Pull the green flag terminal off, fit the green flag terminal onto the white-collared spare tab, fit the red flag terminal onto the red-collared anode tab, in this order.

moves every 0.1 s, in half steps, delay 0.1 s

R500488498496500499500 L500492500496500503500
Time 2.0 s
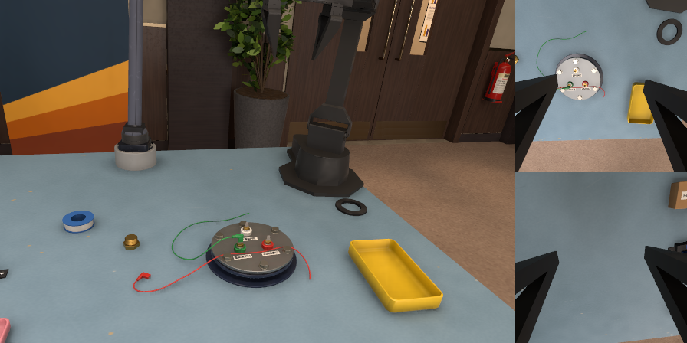C524 R326555357500600502599500511066 L518522409501600502599499512066

L499500494496506501500
L498512486498514500500
L495530470496530501500
L489550455496546501500
L485566440494560501500
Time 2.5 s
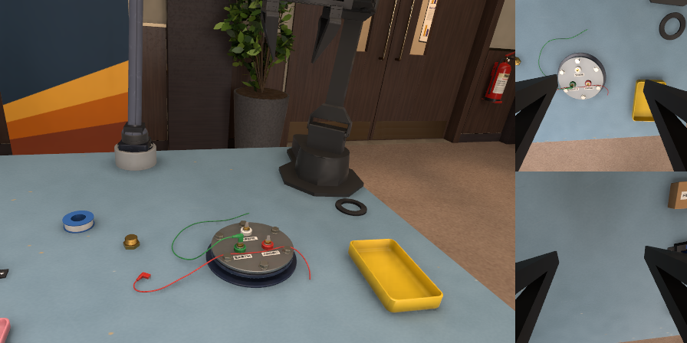C524 R326555357500600502599500511066 L517525407501600500600499501066

R499488496 L479578430494570501500
L479588426494576499500
L480596424496578499500
L481602426498578498500
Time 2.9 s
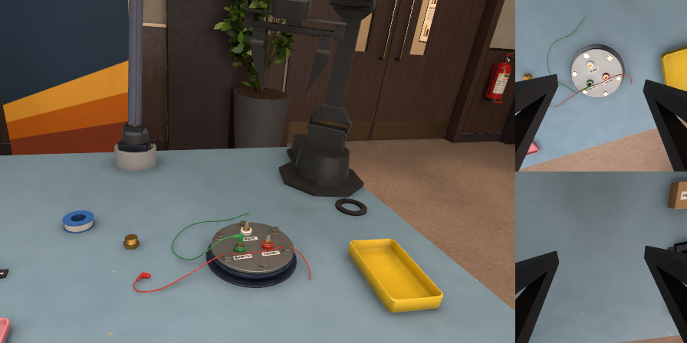C524 R326555357500600502599500511066 L514535398500600498594499467066

L479608428499576496500
L480610432499574496500
L478612435499572496500
L480610436500570498500
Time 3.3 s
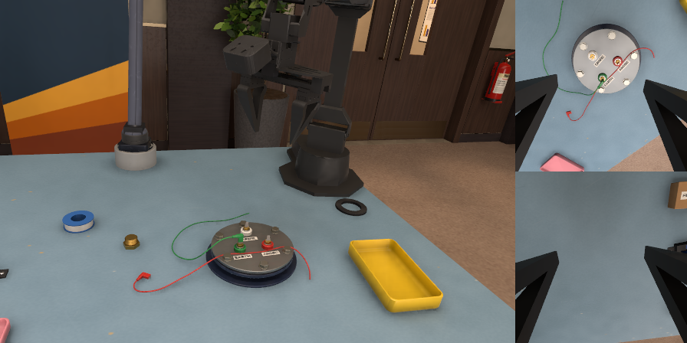C524 R326555357500600502599500511066 L510552387501600498571498429066

L481604440500564498500
L486586448500552498500
L487558453496538501500
L491532465496524501500
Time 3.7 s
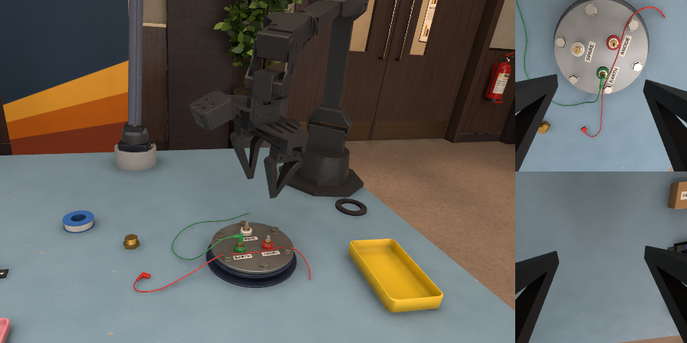C524 R326555357500600502599500511066 L507570378502600498540498408066

hold
L497494480494506503500
L498486484
L498484486494502503492
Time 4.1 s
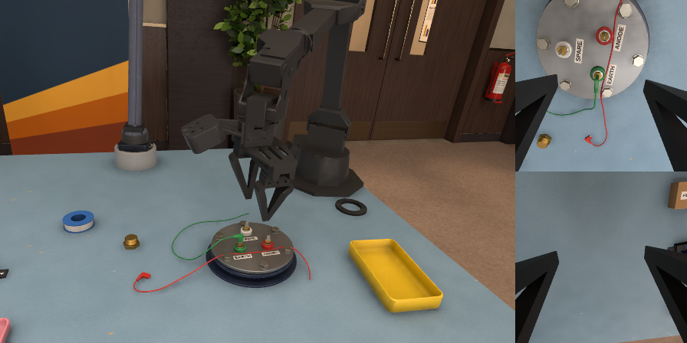C524 R326555357500600502599500511066 L506576375503600499530498405066

L495490491
L490502498496498501475
L482514501
L474528502498500498471
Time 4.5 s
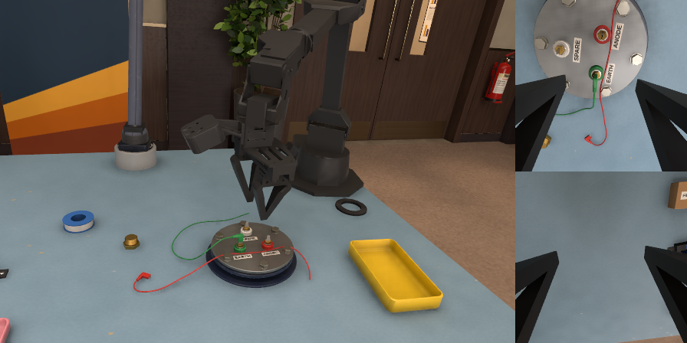C524 R326555357500600502599500511066 L506576375502600498529497404049

L468536501
L467540499496504501485
L475536498
L481532497
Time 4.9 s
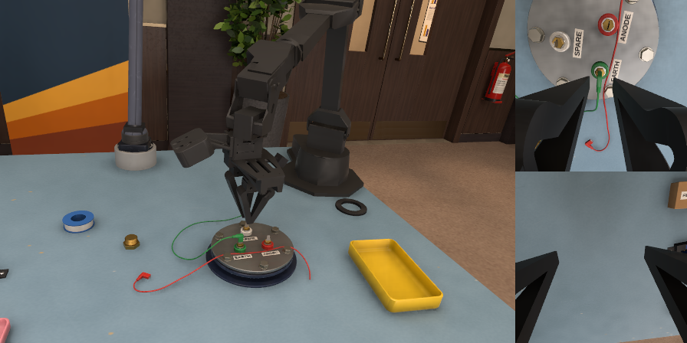C524 R326555357500600502599500511066 L501583375503600497529497404016

L488528498
L492522499
L494516501
L496510501
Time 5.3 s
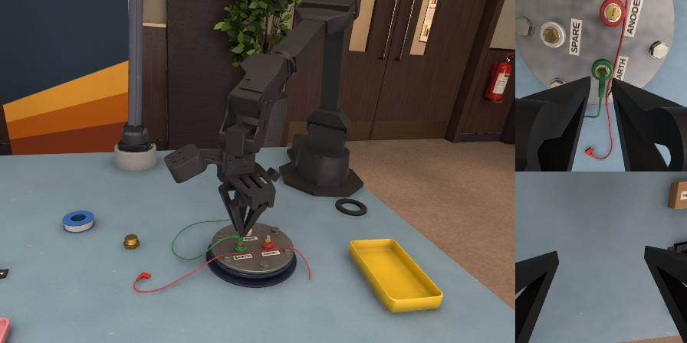C524 R326555357500600502599500511066 L500587375503600497529496404016

hold
L496500499
hold
L496496499498500500484
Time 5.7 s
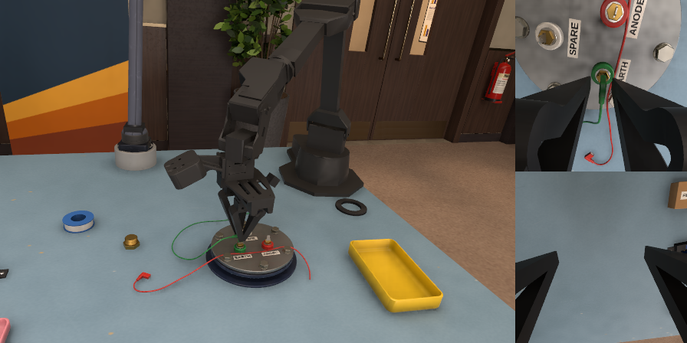C524 R326555357500600502599500511066 L500589375503600497528496404016

hold
hold
hold
hold
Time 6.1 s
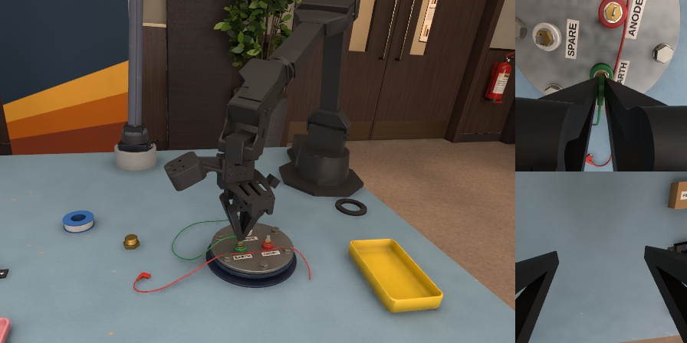C524 R326555357500600502599500511066 L500590374503600497528496404004

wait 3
L491470493492500503500
L488450486489500506500
L487438484487500508500
L487428482
L487426484
L488426486487500508500
L490432487489500506500
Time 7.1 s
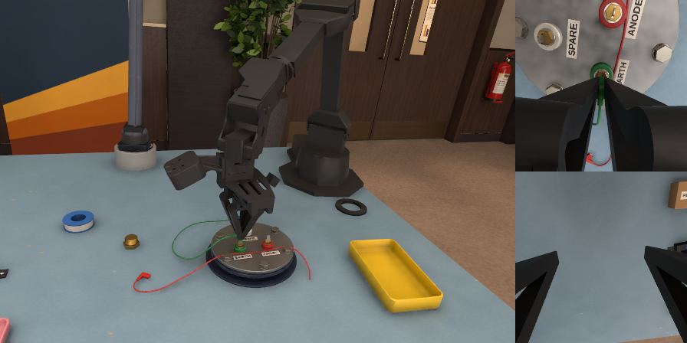C524 R326555357500600502599500511066 L500588374504600497529496404004

L493452493492500503500
hold
L493468493494500503500
hold
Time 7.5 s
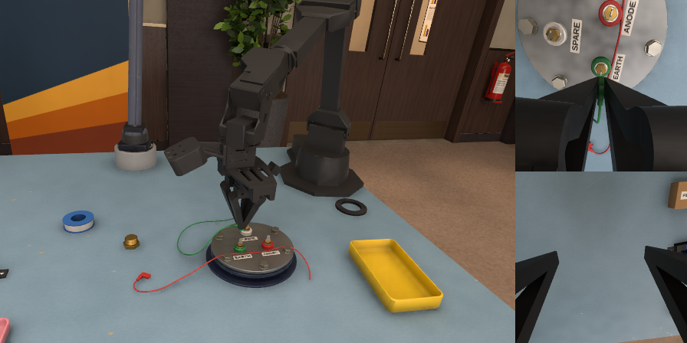C524 R326555357500600502599500511066 L500584374504600496529495404004

hold
L492474503493504505500
L495480519495508505500
L500486542495514505500
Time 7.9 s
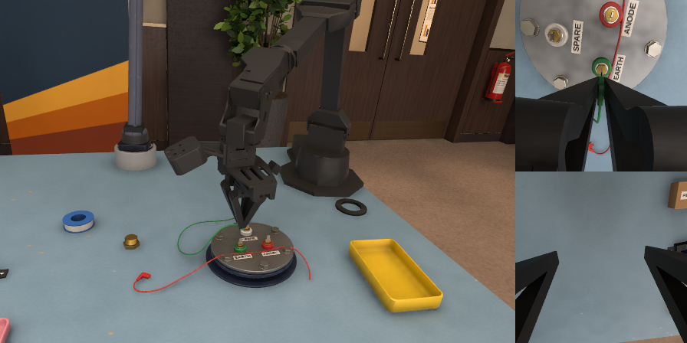C524 R326555357500600502599500511066 L500584375503600496528495404004

L503490560496516503500
L503492562496516503500
L502494554496516503500
L500494536
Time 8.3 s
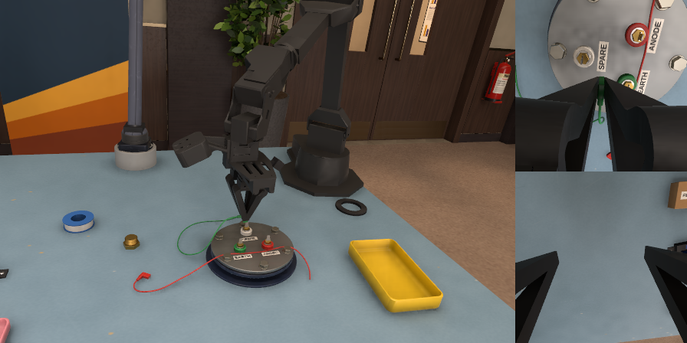C524 R326555357500600502599500511066 L502585383503600497521496402004

L499494520
L497490509495504505500
hold
hold
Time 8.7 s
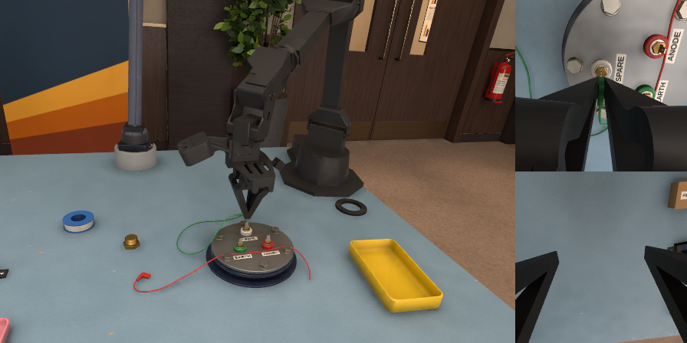C524 R326555357500600502599500511066 L502587387503600497518496402004

hold
L499492496496500503500
L503502495498498500500
L505506495
L505506495
hold
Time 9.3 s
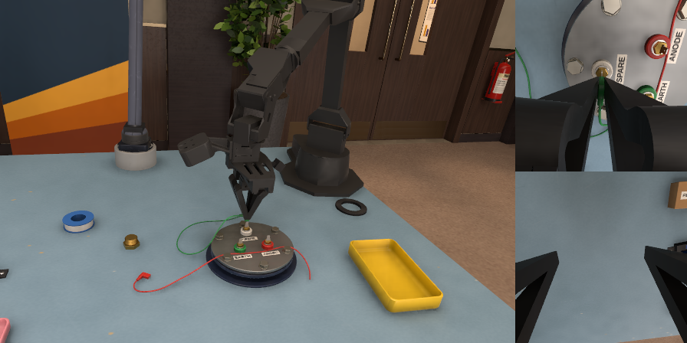C524 R326555357500600502599500511066 L502588387503600497517496402004

hold
L503500495
hold
L504504497500498500500
L507518505504498497500
L508534511506498497500
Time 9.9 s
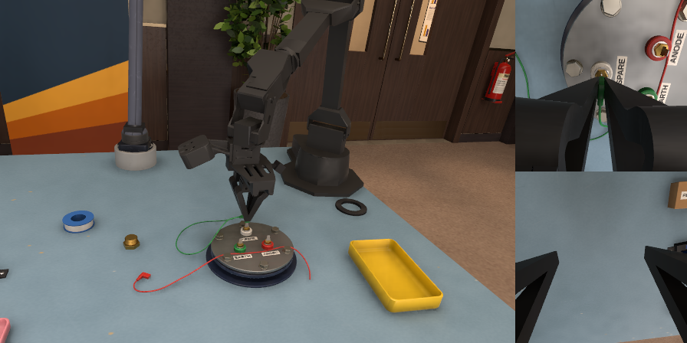C524 R326555357500600502599500511066 L503588387503600497518496402004

L508536513508498497500
hold
hold
L508522511506500497500
L500498500500500500500
L492476489493500505500
L490470487491500505500
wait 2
L493476491493500505500
L495482493496500503511
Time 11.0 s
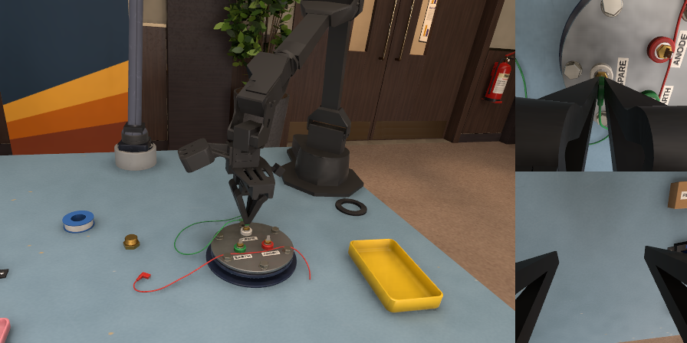C524 R326555357500600502599500511066 L503590387503600497518496402004

L495484495
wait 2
L495482493
L493470491494500503500
L492458489492502503500
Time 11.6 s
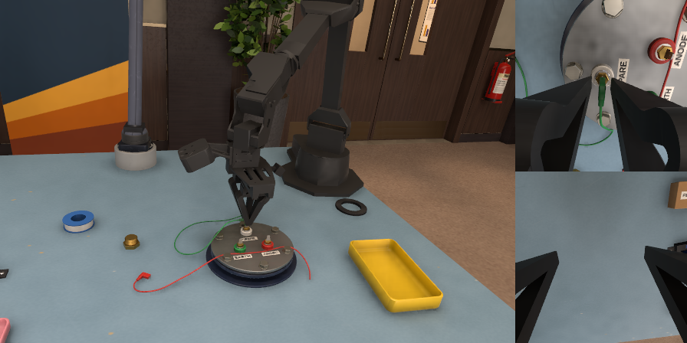C524 R326555357500600502599500511066 L503590387503600497518497402015

L483450484494508499500
L470448476497516492500
L448454465499530482500
L428470454502540471500
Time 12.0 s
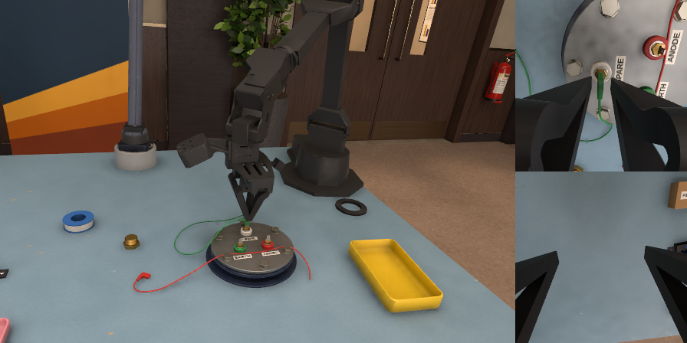C524 R326555357500600502599500511066 L502586387505600497515497401015

L415482446502546463500
L408488443502548459500
L408494441500546458500
L410498441498540460500
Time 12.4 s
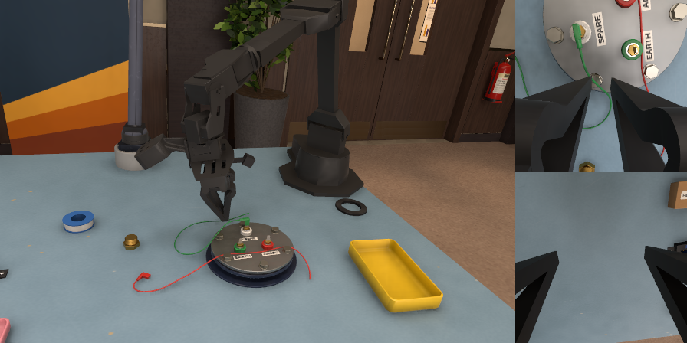C524 R326555357500600502599500511066 L490585379526597497489500401015

L414502442496534462500
L419504446495526464500
L425504449491520469500
L430504454488516476500
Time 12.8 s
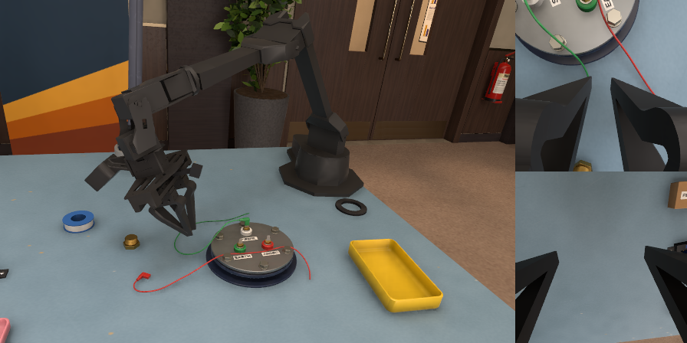C524 R326555357500600502599500511066 L479587372543590492473504404015

L435502459487512482500
L442502464486508486500
L453504471487506492500
L464506477487504496500
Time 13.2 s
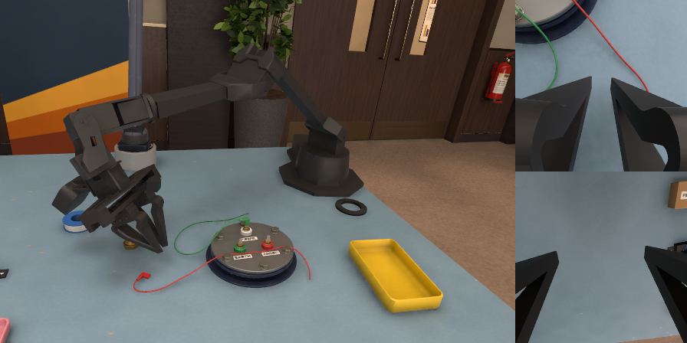C524 R326555357500600502599500511066 L468591365555582484466504406015

L476508486490502500500
L484506490492500501500
L489500496
hold
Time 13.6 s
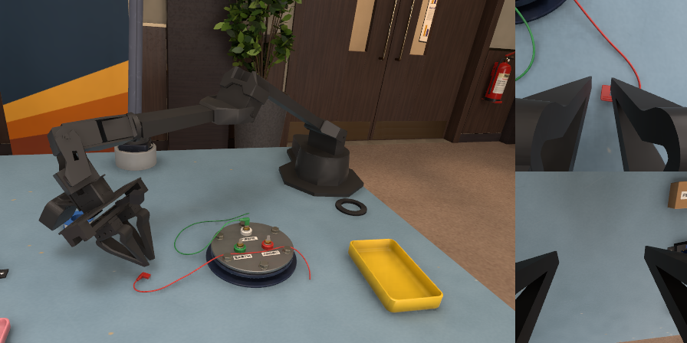C524 R326555357500600502599500511066 L466595363557580481465503406015

L491484495
L491482497494500503500
hold
L491480497
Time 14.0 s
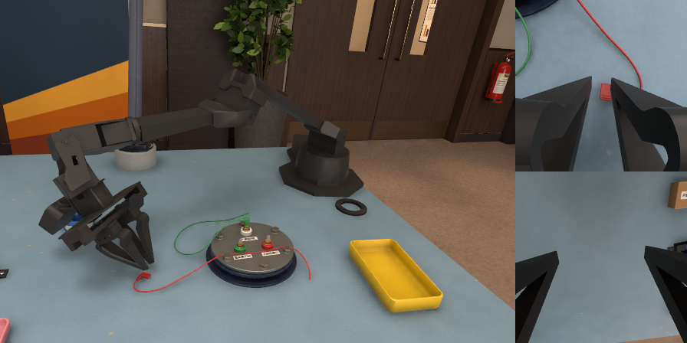C524 R326555357500600502599500511066 L466597363557580481466503406015

L489470496495504505500
L489462494493508507500
L488466490493512507500
L488470490493514507500
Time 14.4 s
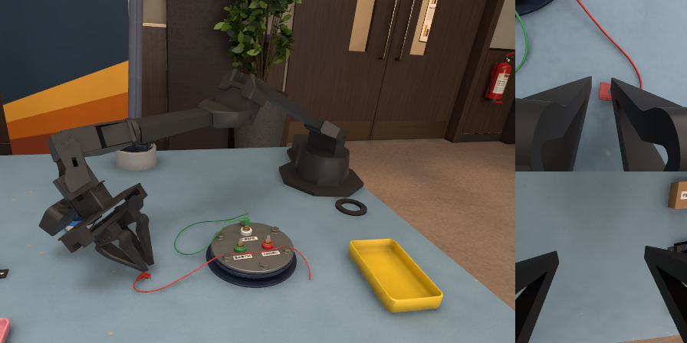C524 R326555357500600502599500511066 L465598363557580480464503407015

L491486491495510505500
L493504495496506503500
L496504499
L496502499
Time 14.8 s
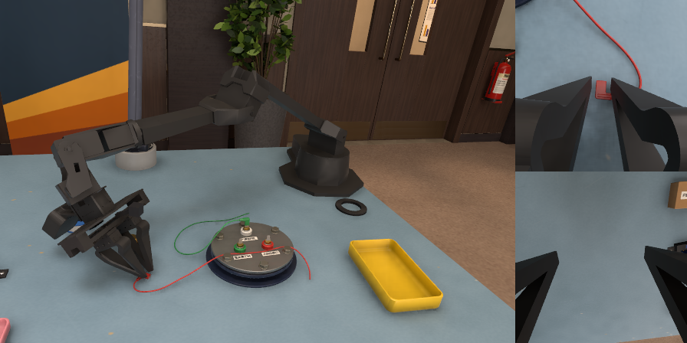C524 R326555357500600502599500511066 L465600362556580477460502408015

hold
hold
L497474494499502504500
L498452490497502507500
L500450490497502509500
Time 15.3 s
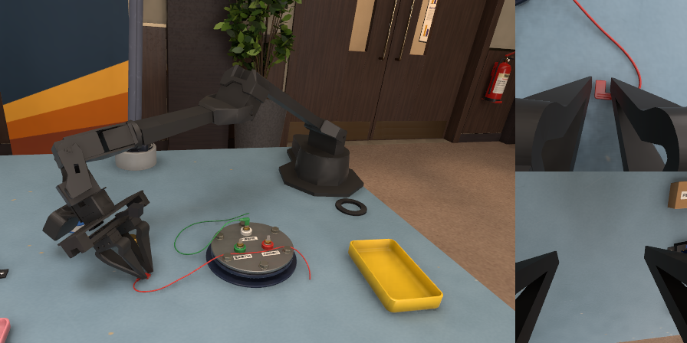C524 R326555357500600502599500511066 L465600362556579476459501409015

L500458490497502509500
L503478491497502507500
L505500493498500502500
L503500493
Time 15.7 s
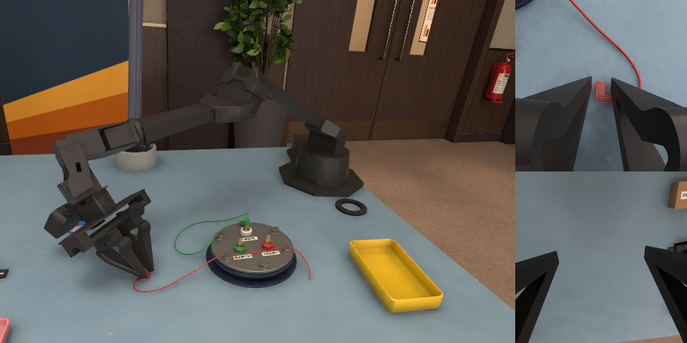C524 R326555357500600502599500511066 L466600362555580477458502409015

hold
hold
L503498493498498502485
hold
L503498493
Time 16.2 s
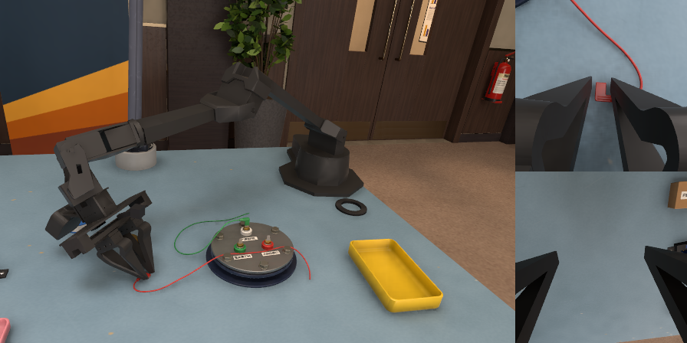C524 R326555357500600502599500511066 L466600362555580476458502409008

hold
L501480492497498505500
L497450490495500507500
L494426489493500507500
L494408489
L494400487
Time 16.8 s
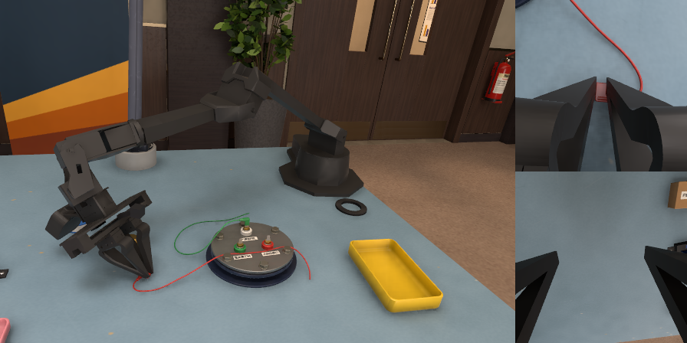C524 R326555357500600502599500511066 L466600362556580477458503409008

L494404487
L496420488
hold
L496442488
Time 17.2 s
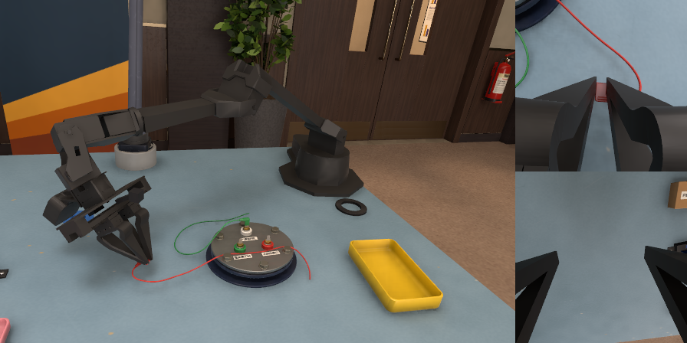C524 R326555357500600502599500511066 L466593362556580477458503409008

hold
hold
L505450493501502508500
L518450499513506508500
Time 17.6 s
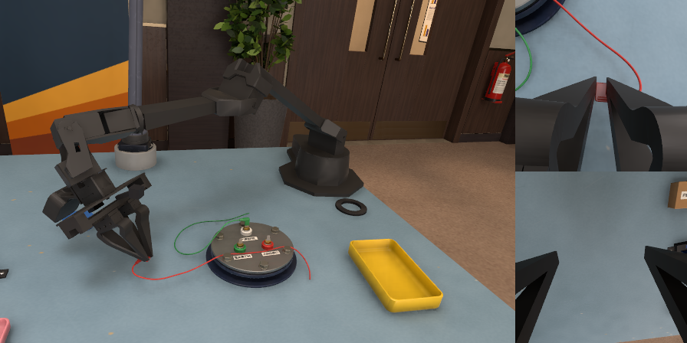C524 R326555357500600502599500511066 L466592362556580477458503409008

L537446506532512509500
L556444510546516511500
L569440514559520517500
L575438517566524522500
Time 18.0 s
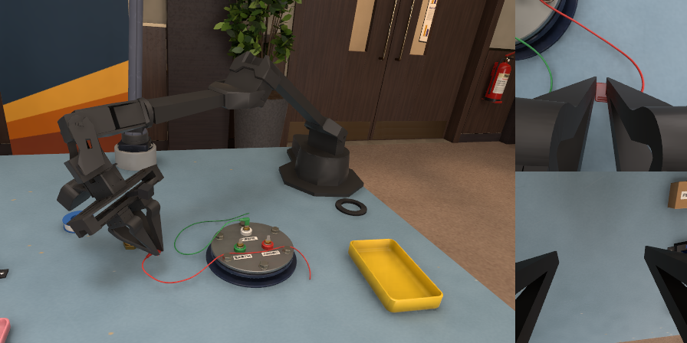C524 R326555357500600502599500511066 L471590364553584489450521416008

L578440520567526528500
L578442522568526532500
L577446527565526539500
L575448527563526543500
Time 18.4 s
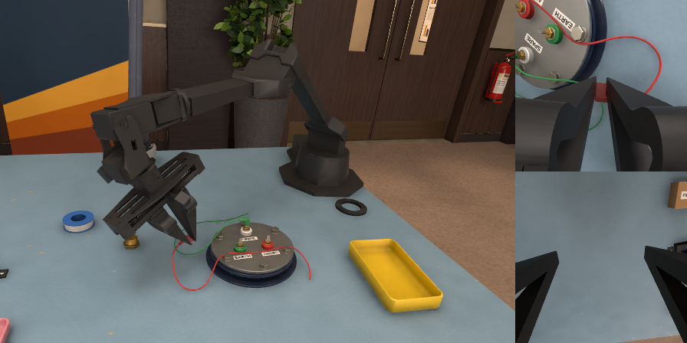C524 R326555357500600502599500511066 L483587368543588518435544438008

L575450527560524549500
L573454527558522552500
L573458527555520558500
L571460528554518561500
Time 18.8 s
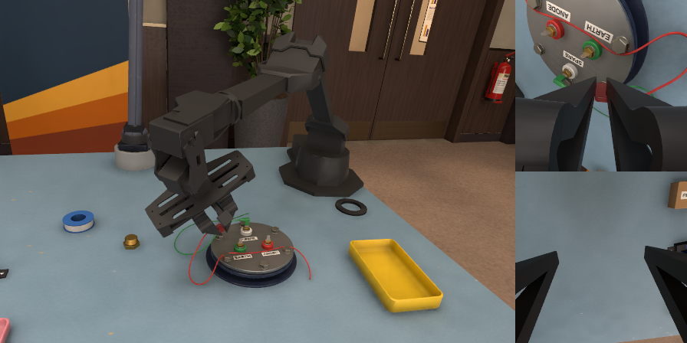C524 R326555357500600502599500511066 L495584372526585545417544466008

L569462526548514565500
L567466526545512568500
L562480525541506567500
L556496522537504559500
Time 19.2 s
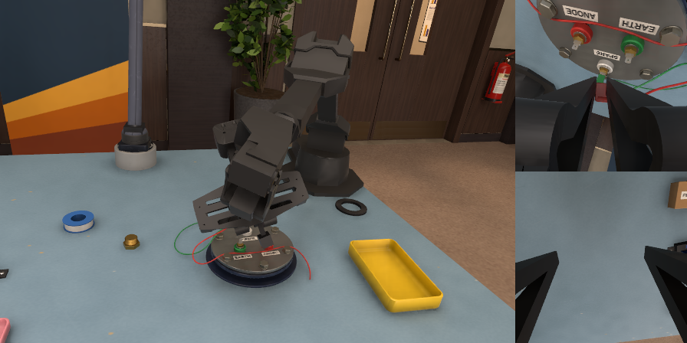C524 R326555357500600502599500511066 L507583377501571571402516486008

L541506516527500544500
L524516511519500530500
L511518506509500517500
L505514503
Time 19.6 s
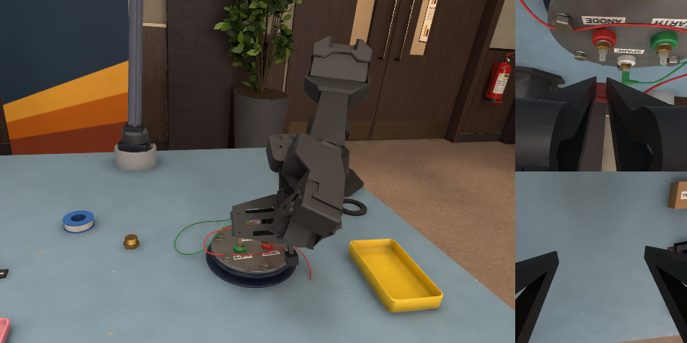C524 R326555357500600502599500511066 L513585379489561579401500487008

L502506500
hold
hold
hold
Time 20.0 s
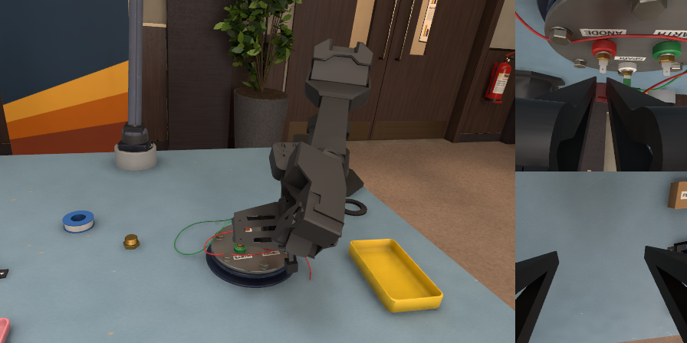C524 R326555357500600502599500511066 L513588379488560579401498487008

L502496500
L500500500
L500504500499498504500
L500504500
L500504500
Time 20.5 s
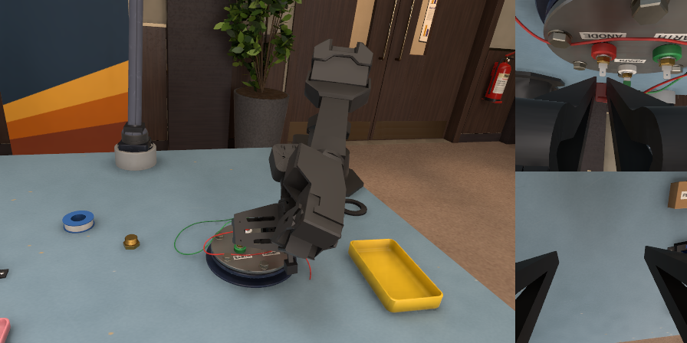C524 R326555357500600502599500511066 L513589380488560579401497487008

hold
L500498500
hold
hold
L504520499500500498500
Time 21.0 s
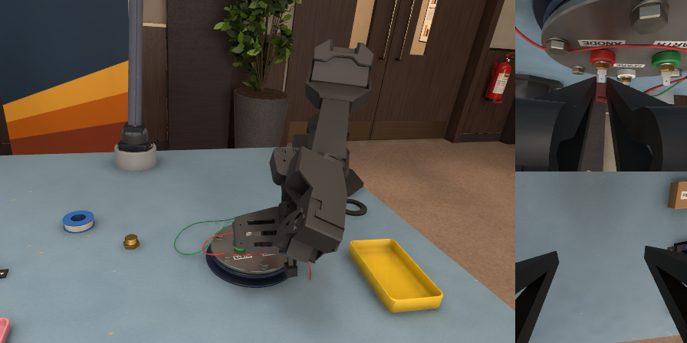C524 R326555357500600502599500511066 L513590380487560579401497486008

L506540501499500496500
L506544501
hold
hold
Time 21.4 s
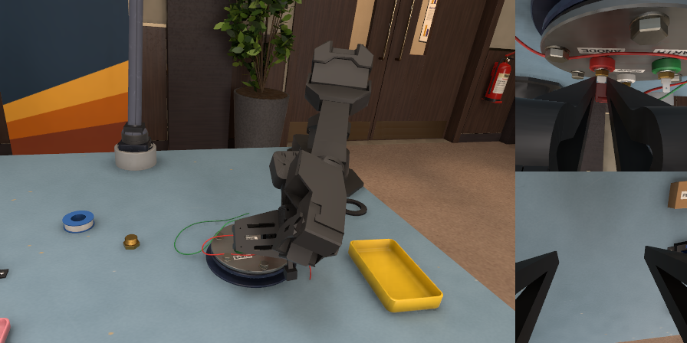C524 R326555357500600502599500511066 L513591380487560579401496486008

L506528501
L502498498496500499500
L497468494492500503500
L495462493
L495460493490500503500
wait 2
L497470496492500503500
L497478496494500501510
L498480498496500501506
hold
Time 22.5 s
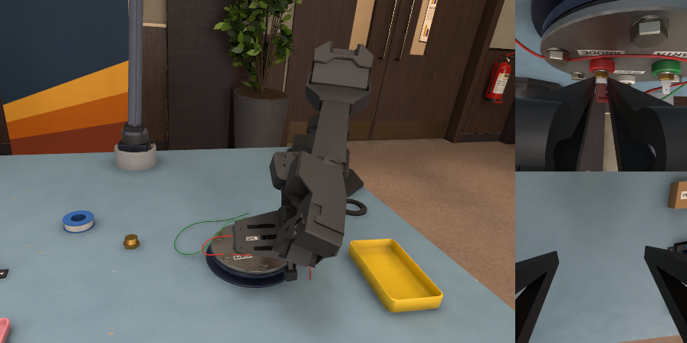C524 R326555357500600502599500511066 L513591380487560579401496486017

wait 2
L499482494
L502482490498498500500
L505476481496498499500
L506466475492498499500
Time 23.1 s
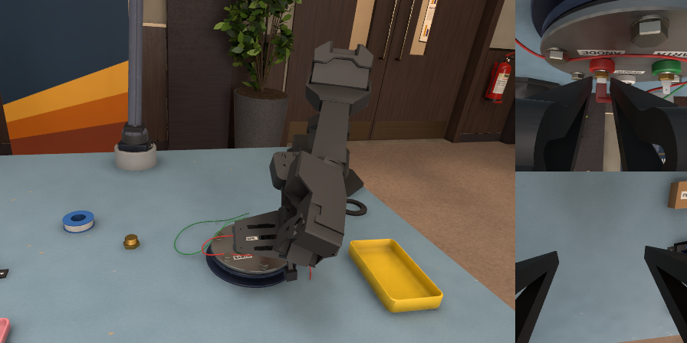C524 R326555357500600502599500511066 L513591380487560579401497486014

L503446467480500499500
L501426465469500499500
L501410467459500496500
L501400469453500495500
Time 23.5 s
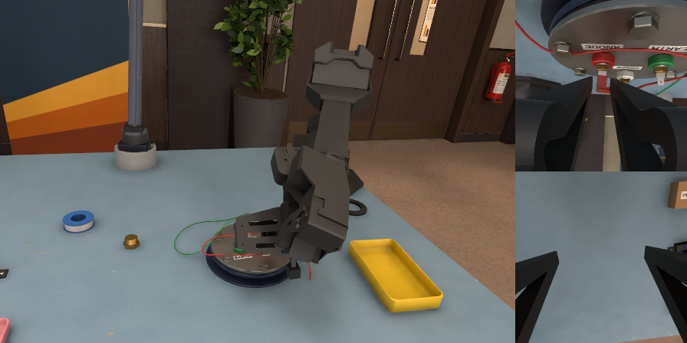C524 R326555357500600502599500511066 L514587376488564576401498486014

L502404471452502493500
L501414478457502494500
L500428484463502496500
L498440488471500496500
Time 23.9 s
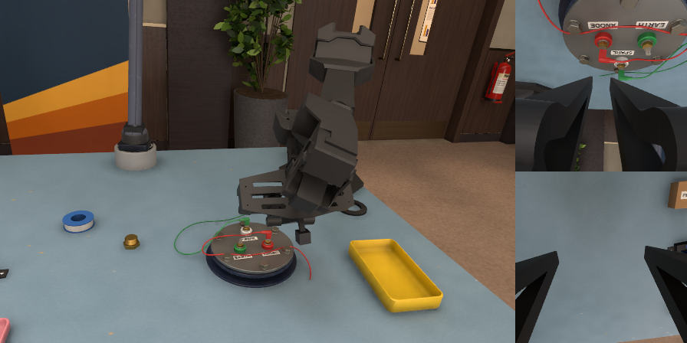C524 R326555357500600502599500511066 L514577372491578562401498487014

hold
hold
hold
hold
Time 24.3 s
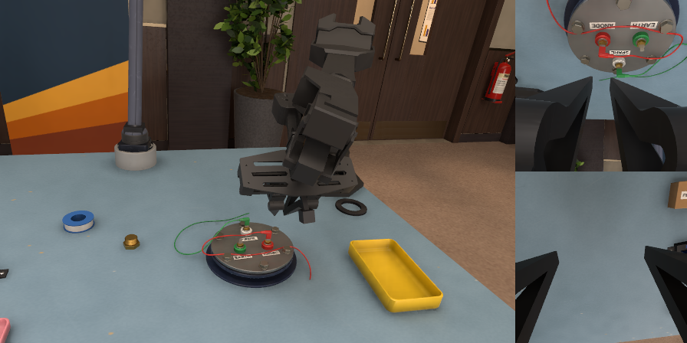C524 R326555357500600502599500511066 L515573371492583555401499487014

L495478507482502501503
L494488511469504499495
L491502520450504493500
L488514526436504490492
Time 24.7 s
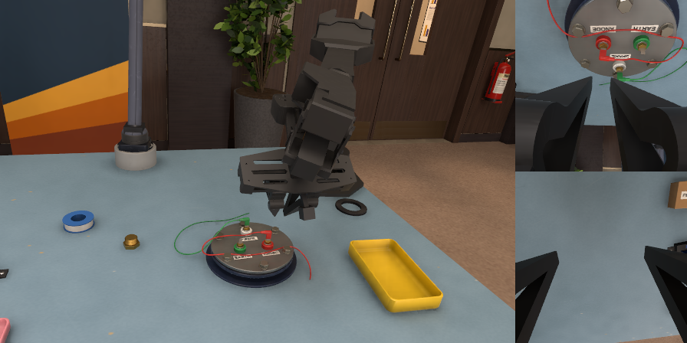C524 R326555357500600502599500511066 L515575372494589546401500488007

L484524531424506489500
L485526533422506490495
L486522528430506492500
L489514520445504494500
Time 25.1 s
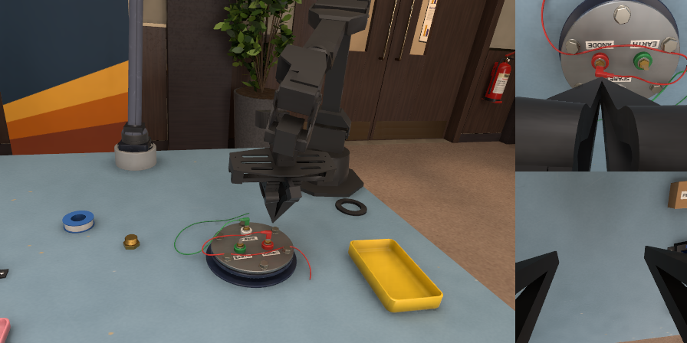C524 R326555357500600502599500511066 L513581377501599515401502489000

L492502511463502498500
hold
hold
hold
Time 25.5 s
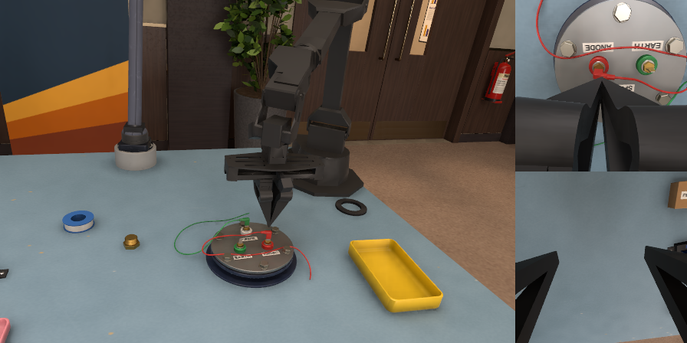C524 R326555357500600502599500511066 L512584379503600497401503490000

L498492498496500501500
L498500500498500500500
L498506500
L498510500
L500512500500500500500
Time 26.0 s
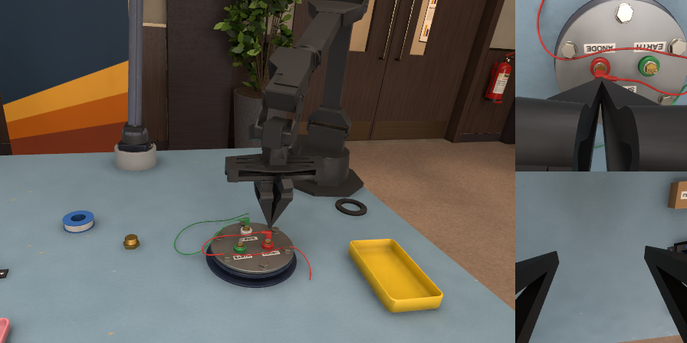C524 R326555357500600502599500511066 L512585379503600497401503490000

L500514502502500498500
L503518506504500497500
L503522510506500497500
L504530516508500497500
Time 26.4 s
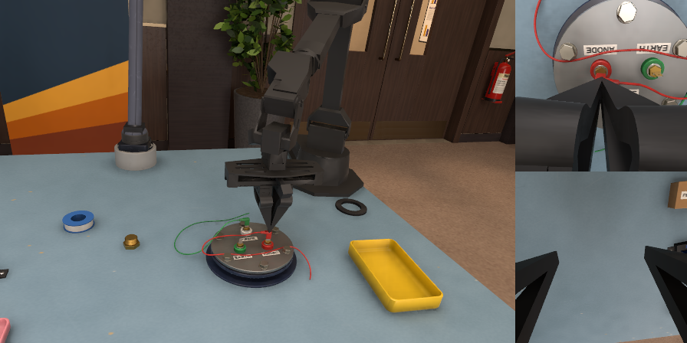C524 R326555357500600502599500511066 L512587379504600497401503491000

L507536519510500497500
hold
hold
L503508506506500499500
L501482492504500501510
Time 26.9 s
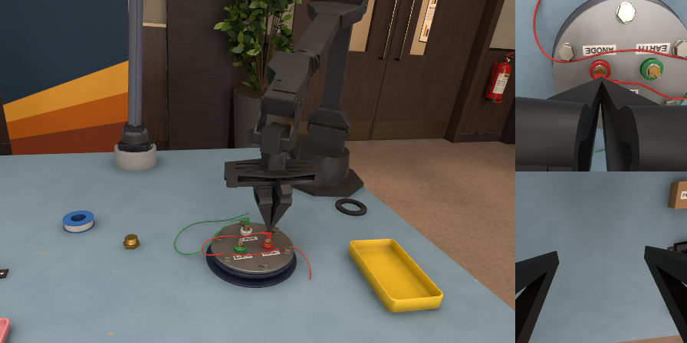C524 R326555357500600502599500511066 L512587379504600497401503491000

L502464486515498504507
L502448475528498508507
L505438465542496512500
R500488498 L510436460557494514509
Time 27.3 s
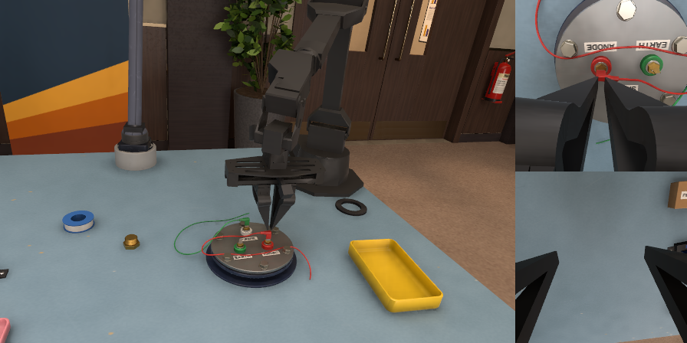C524 R326555357500600502599500511066 L512585379503600505400504491006

L512438460565494514500
L512440462565494516500
L509450468553494514500
L504458475538496510500
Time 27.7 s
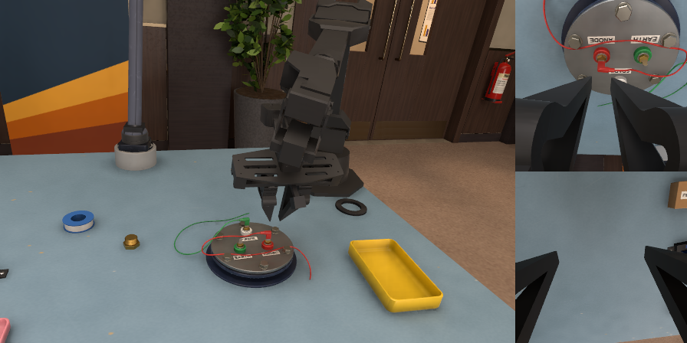C524 R326555357500600502599500511066 L514576373496591542401501488015

L501468482521498507500
L498476488509498505503
hold
hold
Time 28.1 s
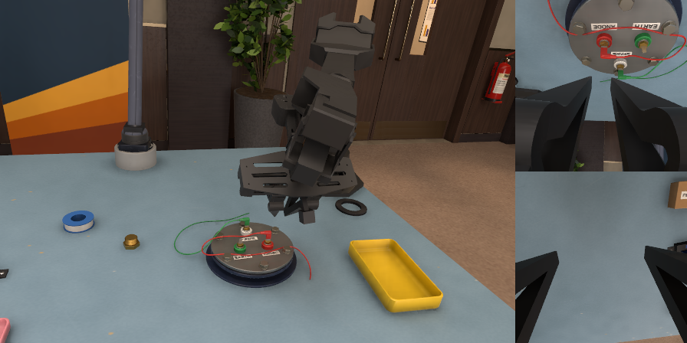C524 R326555357500600502599500511066 L515574371493583555401500487017

hold
hold
hold
hold
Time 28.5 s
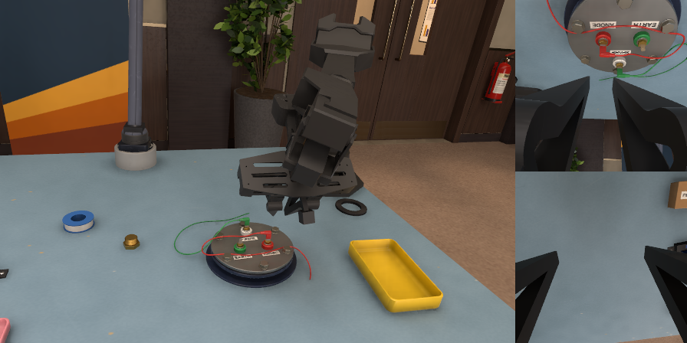C524 R326555357500600502599500511066 L515574371492583555401499487018

hold
hold
hold
L501486494
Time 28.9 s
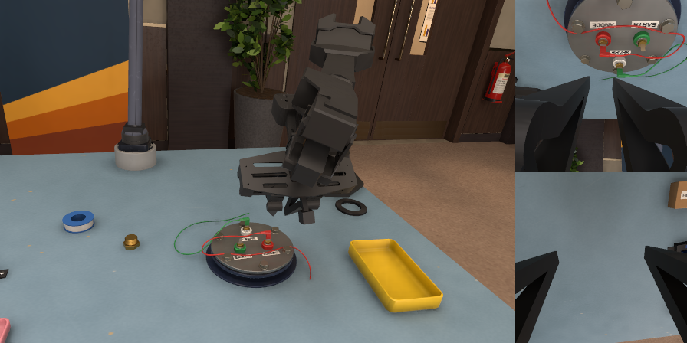C524 R326555357500600502599500511066 L515574371492583555401499487018

done
